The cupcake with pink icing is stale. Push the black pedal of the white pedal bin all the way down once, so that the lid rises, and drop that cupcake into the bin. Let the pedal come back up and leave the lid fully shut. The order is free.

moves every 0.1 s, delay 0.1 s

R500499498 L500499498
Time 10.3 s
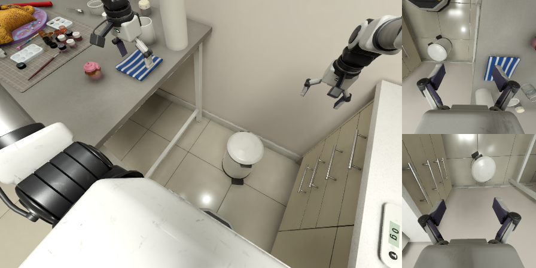C561 R599619351500600500414500551096e573527285 L449597372500600500414500551096e396514320

L495501501
L487504506500500501500
L477507511499500502500
L468510515499500503500
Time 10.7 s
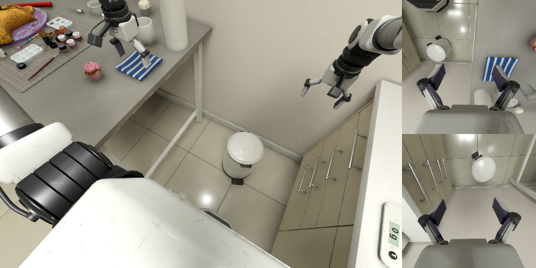C561 R599619351500600500414500551096e573527286 L445598374499600500414500551096e394516321

L461512519499500504500
L456513521498500505500
L454514522498500505500
L453515523499500506500
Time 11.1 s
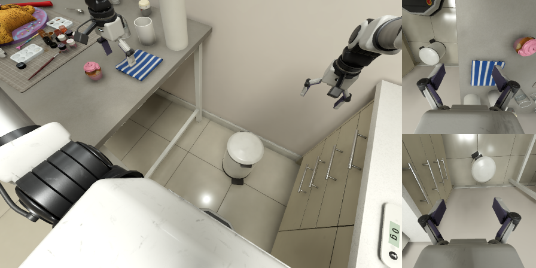C561 R599619351500600500414500551096e573527285 L429603383495600497414498551096e386529323

L453515523499500506500
L453514523499500506500
L453514523499500506500
L452514523499500506500
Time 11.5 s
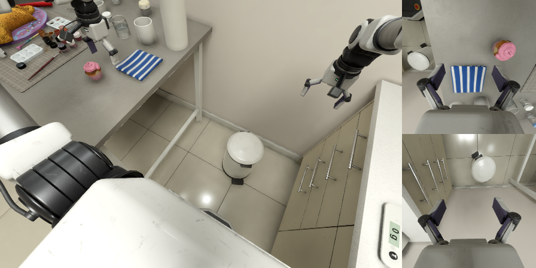C561 R599619350500600500414500551096e573527285 L410610393489599494414494551096e383539325

L456513522499500505500
L461511519499500505500
L470508515
L478505510500500503500
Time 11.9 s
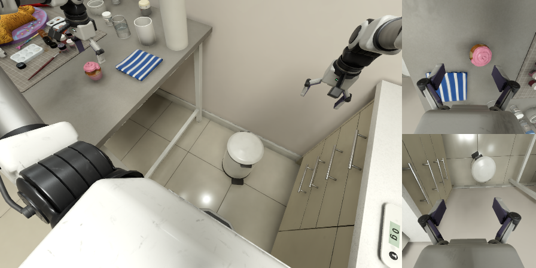C561 R599619350500600500414500551096e573527285 L392616402483598491415490552096e388541332

L487502506
L494500501501500502500
hold
hold
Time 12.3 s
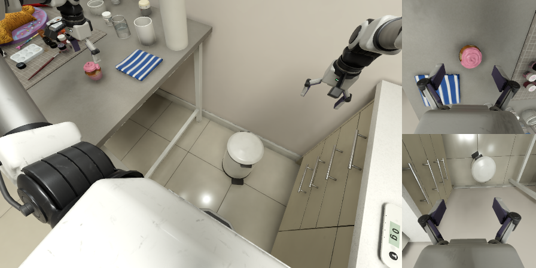C561 R599619350500600500414500551096e573527285 L388617404482598491415489551096e389541333

hold
hold
L501498497
L501497496
hold
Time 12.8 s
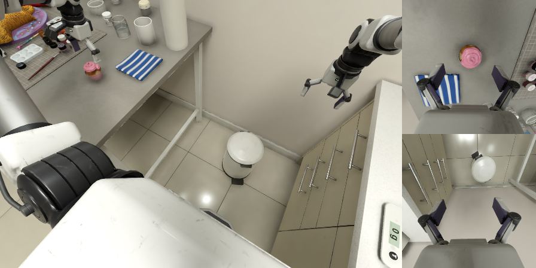C561 R599619350500600500414500551096e573527285 L388617404481598491415488551096e389541333

hold
L500499497
hold
hold
L498506498
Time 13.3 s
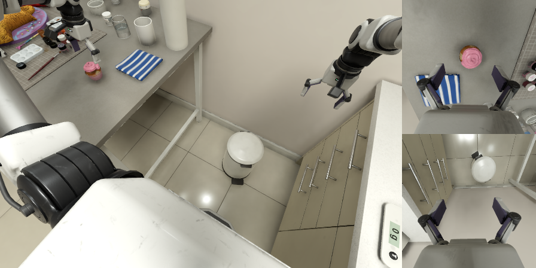C561 R599619350500600500414500551096e573527285 L388617404481598491415488551096e389541333

L496515499
L494523500
L494526500
L494528499
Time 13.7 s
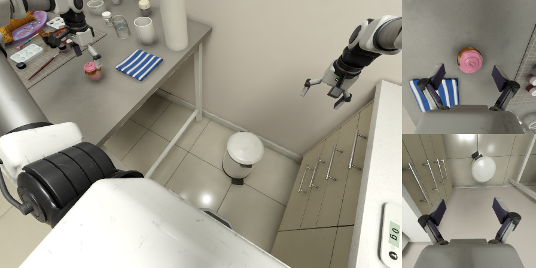C561 R599619350500600500414500551096e573527285 L386624405481598491415488551096e389543335

L495528497
L496523496
L498517496
L499509497
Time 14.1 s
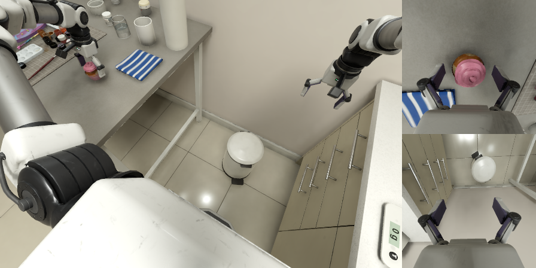C561 R599619350500600500414500551096e573527285 L384636404481598491415488551096e391548338

hold
hold
L500498498500500500461
hold
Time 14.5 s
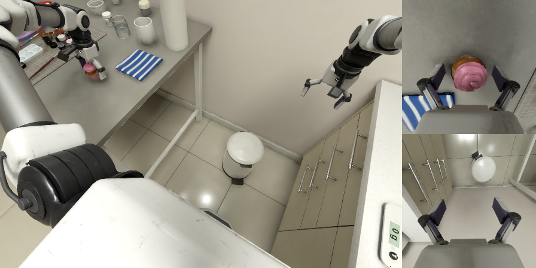C561 R599619350500600500414500551096e573527285 L384637404481598491415488551096e391549338

hold
hold
hold
hold
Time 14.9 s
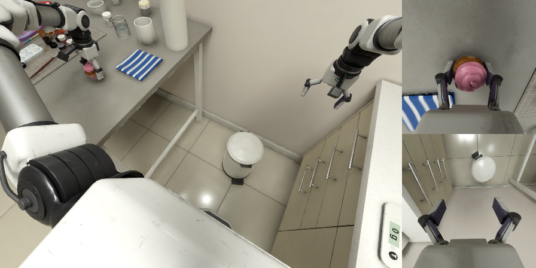C561 R599619350500600500414500551096e573527285 L384637405481598491415488551058e391549338

hold
hold
R500507497501500500495 L500489497
R500515495501500500487 L503478497
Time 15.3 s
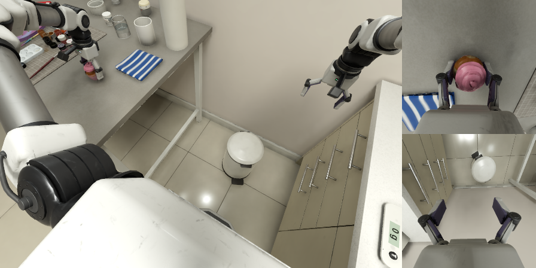C561 R599619350500600500414500551096e573527285 L384637404481598491415488551057e391549338

R499524492501501500500 L516472495500501498500
R500530491501501499488 L530472492499503496500
R500535490502500499500 L541475488498503495500
R499538490502499498489 L547479485498504493500
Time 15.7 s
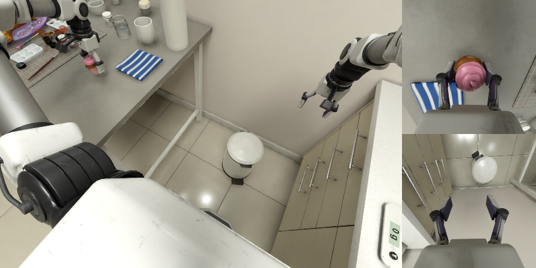C561 R599630348501600501414500552073e574529287 L392627403484598491416491554057e389545335

R498540490503499497500 L551484482499504492500
R498540490503499497490 L552488480500505491500
R498540489504498496500 L553493479500505490500
R498540489504497496490 L553497478500505490500
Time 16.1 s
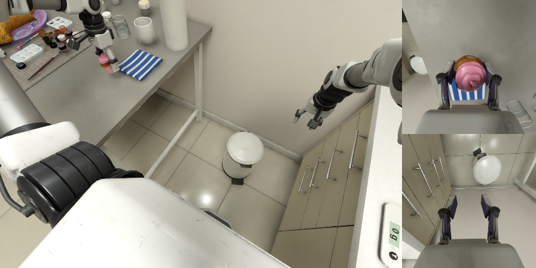C561 R598646345504600505414501550052e574536289 L413621397494599491419500559057e389539332

R497540490504496496500 L553500477501504490500
R497539490505495496489 L552502477501504491500
R495539490505494496500 L552503477502504491500
R494540490506493496490 L552503477502503491500
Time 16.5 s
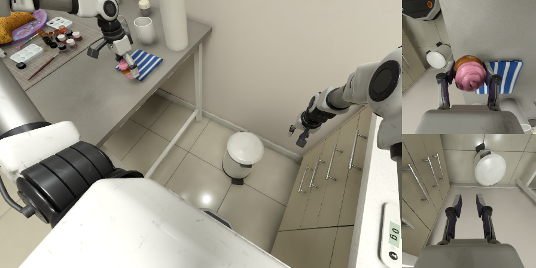C561 R597663341509599511411503545031e574544292 L434622389505600493424508564057e392534332

R493540490507492496500 L552504476503502491500
R492539491507491496490 L552505476503502491500
R489538491508491497500 L552506476504502492500
R487537491509491498489 L551507477504502493500
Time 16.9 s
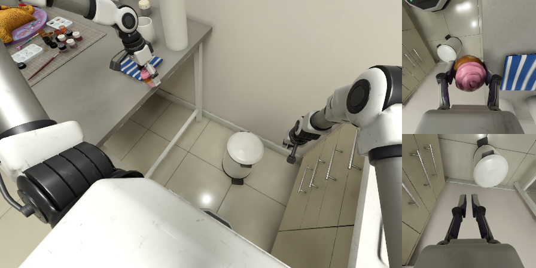C561 R594681338513597521406505534011e574555295 L455624380515599497427513567057e400526334

R486536491509490499500 L550507477505502494500
R484535492510489499500 L551509477505501494500
R483534493511490500500 L551511477506501494500
R482533493512490501500 L550512478507502495500
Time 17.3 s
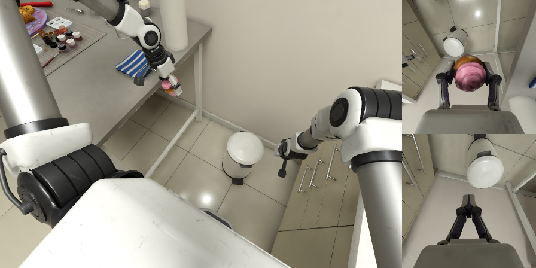C561 R587696335510593536402503521000e575567296 L476628372522597504429513570057e420515337

R482531493512491502500 L550513478507503495500
R482528493512491503500 L550514477507503494500
R482527493513492503500 L549515476507504493500
R483525492513493503500 L547514476508504492500
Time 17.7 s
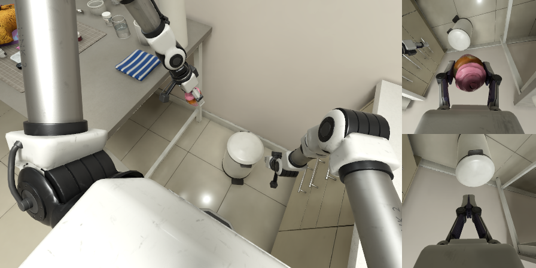C561 R579708333502586551400498508000e577582296 L497633364528595513433510574057e452509338

R486521492512494503500 L541512478507503491500
R489517493510495502500 L535509481506502491500
R492513495508497502500 L528506486504502492500
R495509496506498501500 L521504490503502494500
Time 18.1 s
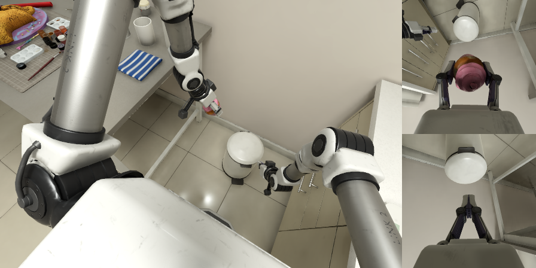C561 R574717330495577564400494500000e579596292 L512637356538590520437509577057e480511333

R498504497 L512502494
hold
hold
hold
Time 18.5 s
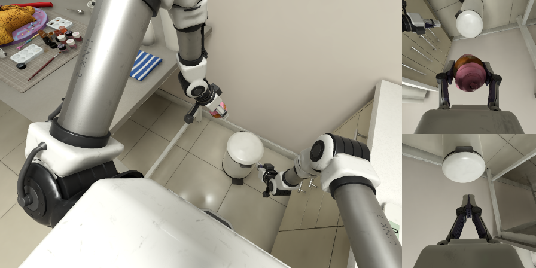C561 R573719329494574567400493498000e580600291 L517638355541588522438510578057e488513330

hold
hold
L500500500
L499500500
hold
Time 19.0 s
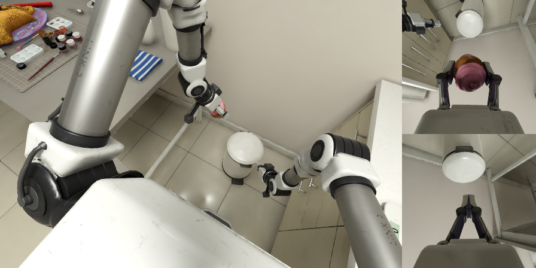C561 R573719329494574566400493498000e580600291 L517639355542588521438510578057e487513331

hold
hold
hold
R500500499 L500501499
R500503499e501506499 L500504499e500506501
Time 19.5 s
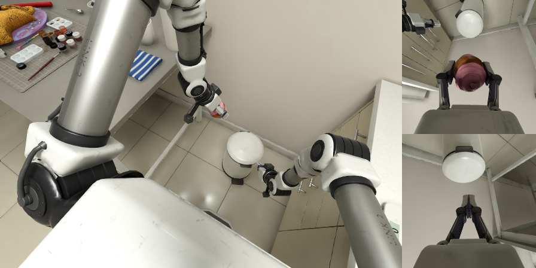C561 R573719329494574566400493498000e580600291 L517639355542588521438510578057e487513331

R500507499e501510500 L500507499e500510501
R500511500e501513500 L500510499e499513500
R500514500e501516500 L500514499e500516501
R500517499e501520499 L499517499e500520501
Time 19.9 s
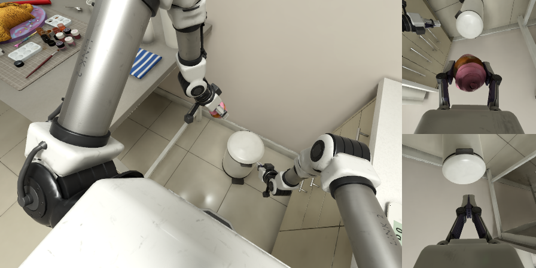C561 R573719330494574566400493498000e580599291 L517639355542588521438510578057e487512331

R500520499e501522499 L499520499e500522502
R500523499e501526498 L500523499e501525503
R500525499e501527498 L500525499e502527504
R500523499e501526498 L500523498e501525503
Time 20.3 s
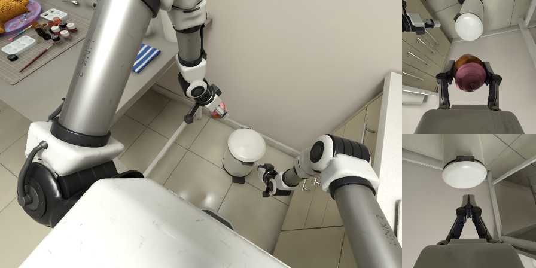C561 R573720330494574567400493498000e580601290 L517640355542588521438510578057e488514332

R500521499e501523499 L499521498e500523501
R500521499e501523499 L499521498e500523501
R500521499e500523499 L500521499e500523501
R499521499e500523499 L500521499e500523501
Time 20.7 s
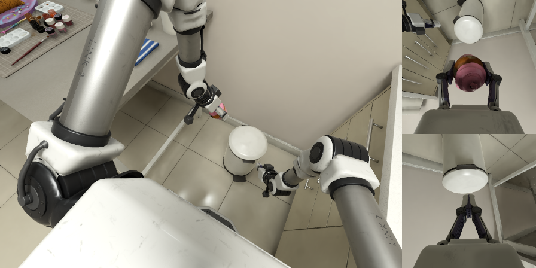C561 R573721329494574566400493498000e581602290 L517640355542588521438510578057e488515332

R500521499e500523499 L500521499e500523501
R500520499e501522500 L499520499e499522501
R500520499e501523500 L500520499e500523501
R500520500e500522500 L500520499e500522500
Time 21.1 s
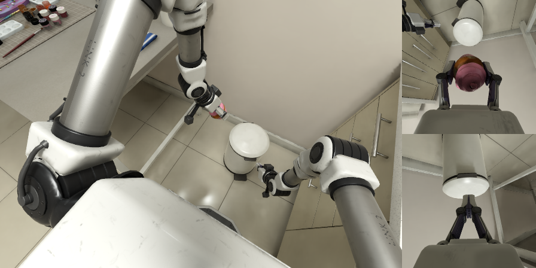C561 R573721329494574566400493498000e580601290 L517640355542588521438510578057e488514332

R500521499e500524499 L500521499e500524501
R500521499e500523499 L499521499e500523501
R499522499e501524499 L499521499e500524502
R500521500e500524499 L500521498e500524501
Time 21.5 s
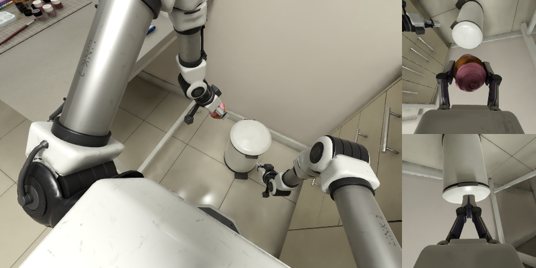C561 R573721329494574566400493498000e580600290 L517640355542588521438510578057e488514332

R500521500e501523500 L500521499e500523501
R500520500e501522500 L500520499e500523500
R500521499e501524499 L500521499e500523501
R500521499e501523499 L500521499e500524501
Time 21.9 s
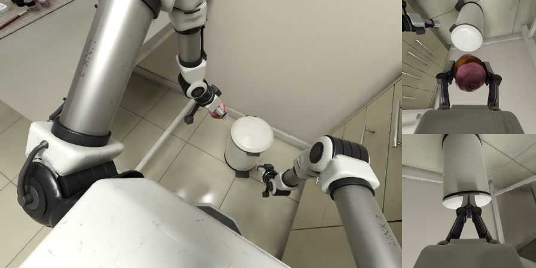C561 R573721330494574566400493498000e581602290 L517640355542588521438510578057e488515332

R500520499e501523500 L500520499e500523501
R500520499e500522500 L499520499e500522501
R500522499e500524499 L499522499e500524502
R499521500e500524499 L500521499e500524501
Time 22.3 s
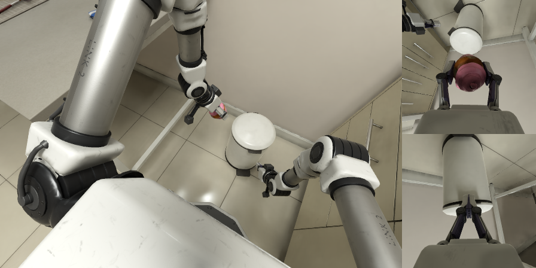C561 R573721330494574566400493498000e581602290 L517640355542588521438510578057e488515332

R500520500e500522500 L500520499e500522500
R500520500e501523500 L500520499e500523501
R500522499e501525499 L500522499e500524502
R500521499e501523499 L500521499e500523501
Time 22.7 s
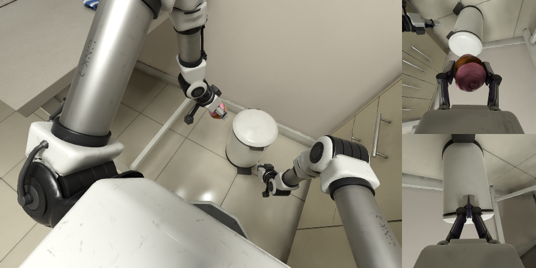C561 R573721330494574567400493498000e581600291 L517640355542588521438510578057e488513332

R500520499e501523500 L500520499e500522501
R500520500e500523499 L499520499e500522501
R500521500e500523499 L499520499e500523502
R500520500e500522499 L500520499e500522501
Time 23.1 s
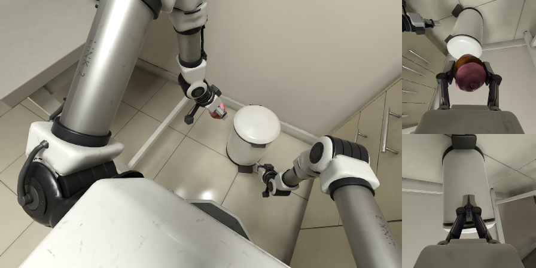C561 R573721330494574567400493498000e581601290 L517641355542588521438510578057e488514332

R500519499e500522500 L500519499e500522500
R500519499e500522500 L500520499e500522500
R500520500e500523499 L500520499e500523501
R499520500e500523499 L500520499e500523501
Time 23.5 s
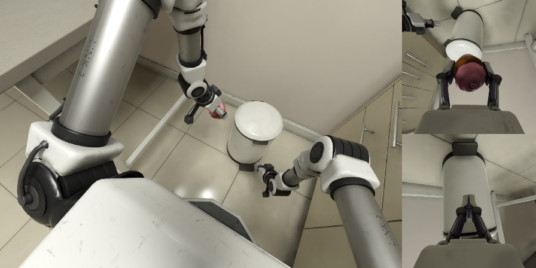C561 R573720330494574567400493498000e581600291 L517640355542588521438510578057e488513332

R500521499e500523499 L500520500e500523501
R500521499e501523499 L500520499e500523501
R500520500e501522500 L500520499e499522501
R500517500e500519501 L499517499e498520499
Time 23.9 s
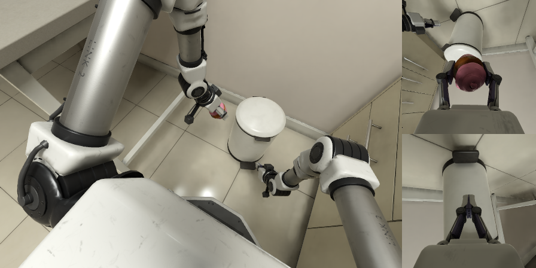C561 R573721330494574566400493498000e581601291 L517640355542588521438510578057e488513332

R500513500e500515502 L499513499e497516498
R500510499e500512501 L500509499e499512499
R500506500e500508500 L500506500e500509500
L500503500
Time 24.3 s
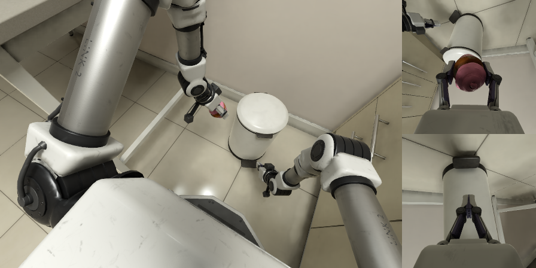C561 R573719330494574566400493498000e581600291 L517638355542588521438510578057e487513331

hold
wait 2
L500500499
hold
R500501500 L500501499
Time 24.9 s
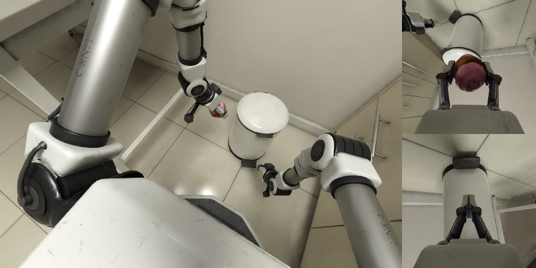C561 R573719330494574566400493498000e581600291 L517639355542588521438510578057e487513331

R500506500e500508499 L500506499e500508502
R500514500e500516499 L500514499e500516501
R500522499e501524499 L500521500e500523502
R500526499e501529498 L500526500e501528504
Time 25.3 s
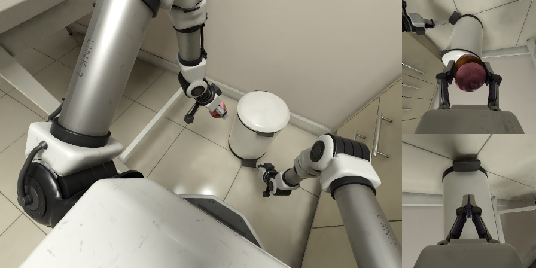C561 R573719330494574566400493498000e581599291 L517639355542588521438510578057e488512332

R500526500e501528498 L500526499e501527504
R500523500e500525499 L499523499e500525502
R500520499e500523500 L499520499e499522500
R500516499e500518501 L500516499e498519498
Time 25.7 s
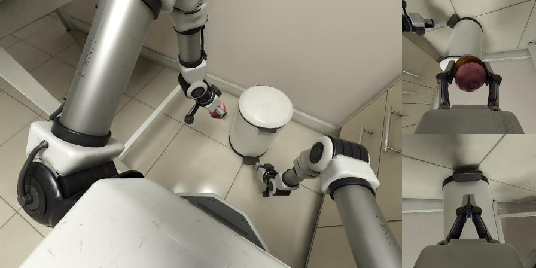C561 R573721330494574566400493498000e581600291 L517640355542588521438510578057e488513332

R499509500e500511502 L500508499e498511497
hold
hold
hold
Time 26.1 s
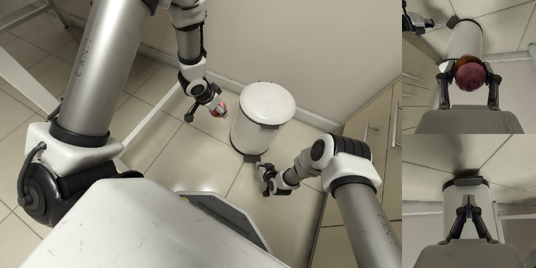C561 R573719330494574567400493498000e580600291 L517638355542588521438510578057e487513331

R500500499
hold
R500501503
R500505510
R499509517
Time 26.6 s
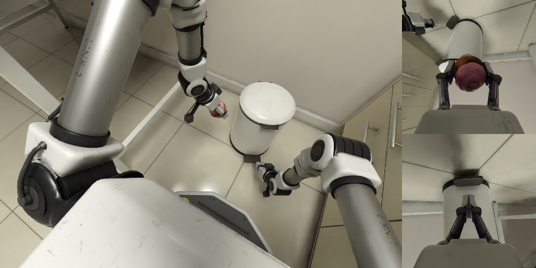C561 R573719330494574566400493498000e580600291 L517638355542588521438510578057e488513331

R498513523
R498518525
R498522524
R499524519
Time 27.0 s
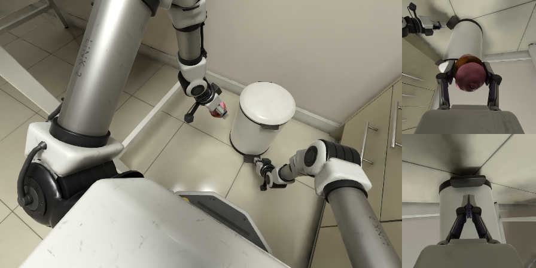C561 R573725339493574566400493498000e578607289 L517638355542588521438510578057e488513331

R499520510
R500516503
R500512500
R500511500
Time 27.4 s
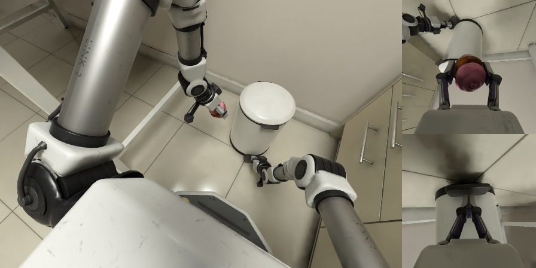C561 R572733344493575566400493498000e576618284 L517638355542588521438510578057e488513331

R500510500
R500513500
R500515499
R500515500
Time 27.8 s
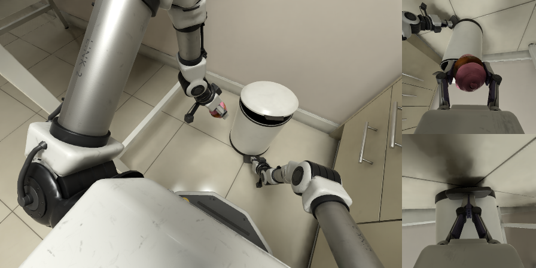C561 R572737345493574567400493498000e576622282 L517639356542588521438510578057e488513332

R500515500
R500513500
R500511499
R500509499
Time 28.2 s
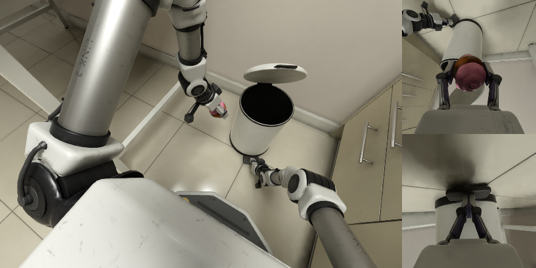C561 R572741345493574567400493498000e575628278 L517639356542588521438510578057e488513332

R500508499
R500509499
hold
hold
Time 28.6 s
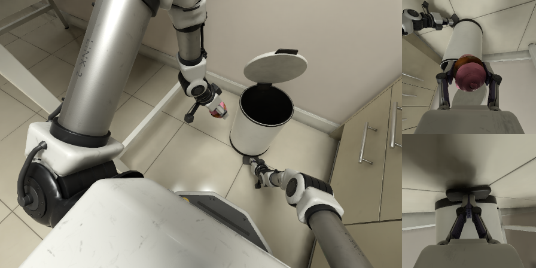C560 R573742345493574567400493498000e575631277 L517639356542588522438510578057e488513332

hold
L509501504500500499500
L518502509501500498500
L527503514501500498500
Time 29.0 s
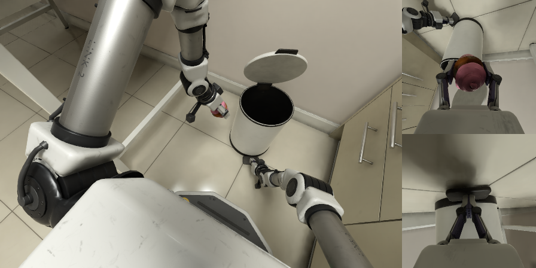C560 R573742345493574567400493498000e575630277 L520639357543588522438511578057e489514332

L534503517502500497500
L541504521502500496500
L545504523502500496500
L547504523502500496500
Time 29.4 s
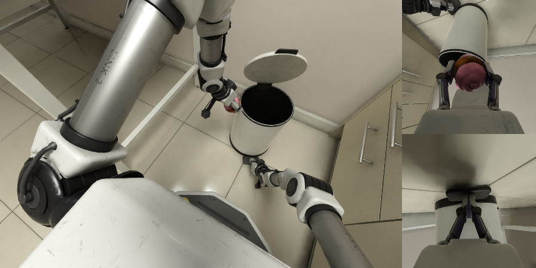C560 R573742345493574567400492498000e575630277 L534641365546586524439512578057e499519329

L547505523503500495500
L546507524503500495500
L545511523502500495500
L543518522502500495500
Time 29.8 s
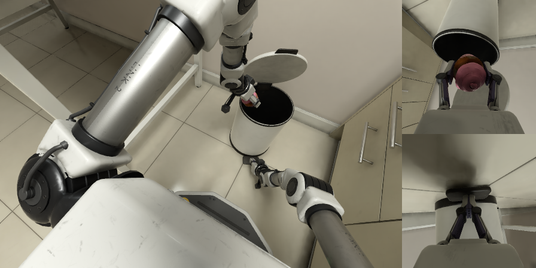C560 R573742345493574567400492498000e574630277 L553644374551582526439513579057e508528328

L539524520503500495500
L532528516503500496500
L523528512502500496500
L515524508
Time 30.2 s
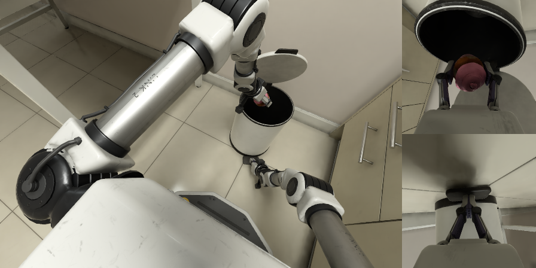C560 R573742345493574567400492498000e574630277 L568654381555578528440514579057e513543332

L509519505501499498539
L504511502
hold
hold
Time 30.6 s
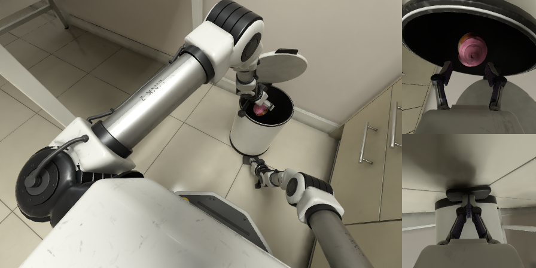C560 R573742345493574567400492498000e574630277 L571660383557577529440514579081e515552334

hold
hold
hold
hold
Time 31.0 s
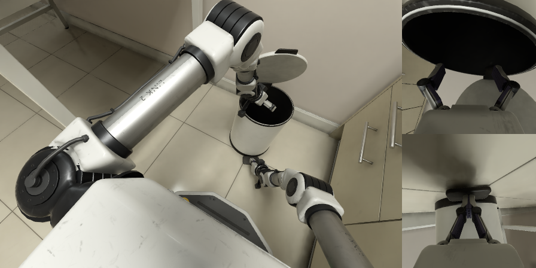C560 R573742345493574567400492498000e574630277 L571660383557577529440514579096e515552334

hold
hold
L500501501
hold
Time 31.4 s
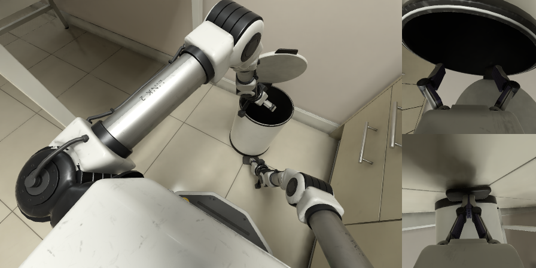C560 R573742345493574567400492498000e574630277 L571660383557577529440514579096e515552334

hold
hold
L495493497
L489486495500500501500
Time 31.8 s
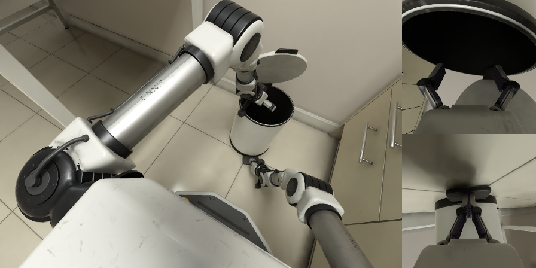C560 R573742345493574567400492498000e574630277 L571660383557577529440514579096e515552334

L481478491499500503500
L475476488498500504500
L468475485498500504500
L463477483497500504500
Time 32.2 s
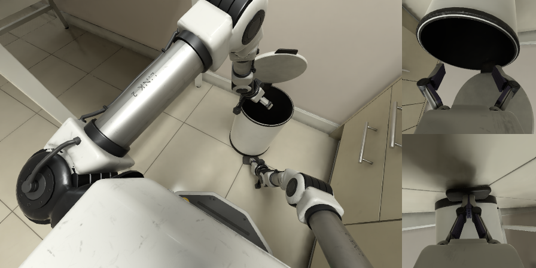C560 R573742345493574567400492498000e574631277 L563651379554579529440513579096e513542332

L459480481497500504500
L456484479497501505500
R499505499 L455489478497501505500
R499501498 L454492478497500505500
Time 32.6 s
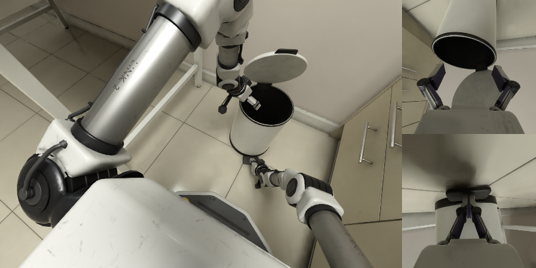C560 R573742345493574567400493498000e574631277 L546643372550583526439512579096e506527330

R499498498 L454493478497500505500
R499495499 L455492478498500505500
R500492499 L459493480498500504500
R500491500 L464494483498500504500
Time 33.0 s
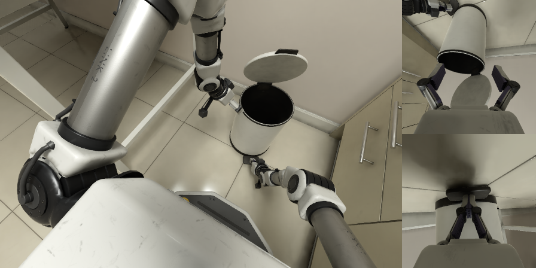C561 R572740344494574567400493498000e575627279 L525639361545586523438511578096e493516331

R500493499 L473496487
R500493499 L480498490499500502500
R500493499 L489499494499500502500
R499494500
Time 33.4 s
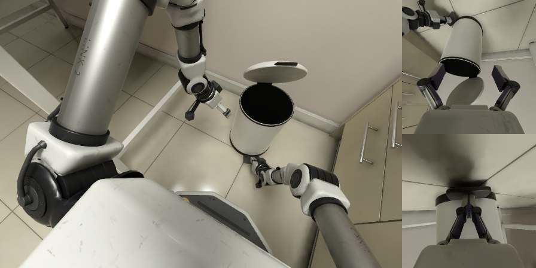C561 R572738344494574567400493498000e576623281 L517638357542588522438510578096e485513333

R500494500
R500494500
R500488499
R500481497500500500540
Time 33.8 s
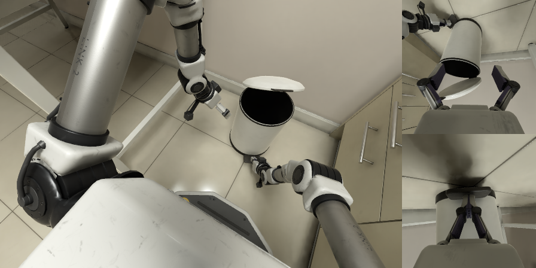C561 R572735344494574566400493499000e576621283 L517638357542588521438510578096e485513332

R500473489500500500540
R501468481500500501540
R502469472500500500540
R502473467500500500540
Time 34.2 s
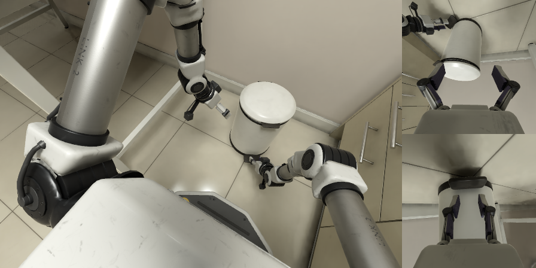C561 R573724339494574567400493499047e578608289 L517638357542588521438510578096e486513332

R502479469500500500540
R502484476
R501492487
R500497495
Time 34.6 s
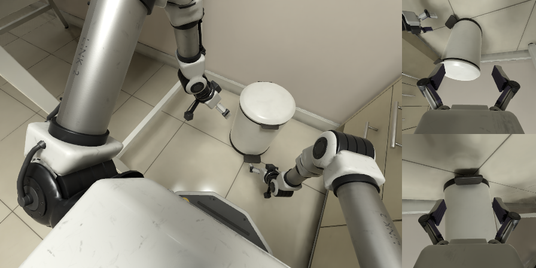C561 R574716327494575566400493499095e581598292 L517638357542588521438510578096e485513333

hold
hold
R500500500
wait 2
R500500500
R500501500 L500499499
hold
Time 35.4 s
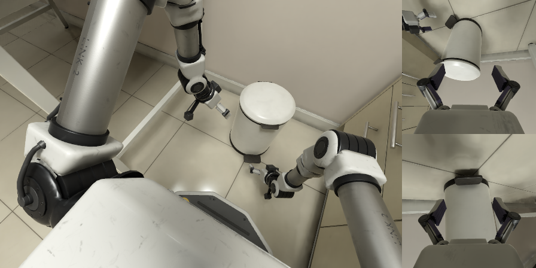C561 R574716327494575566400493499095e581597292 L517638357542588521438510578096e486513333

hold
hold
hold
hold
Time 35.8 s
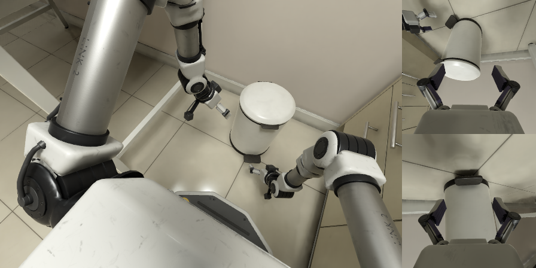C561 R574716327494575566400493499095e581597292 L517638357542588521438510578096e486513332

hold
hold
hold
hold
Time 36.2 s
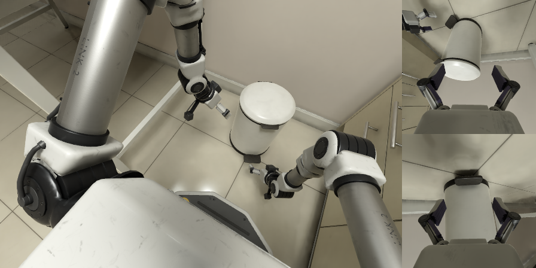C561 R574716327494575566400493499095e581597292 L517638357542588521438510578096e486513332

done
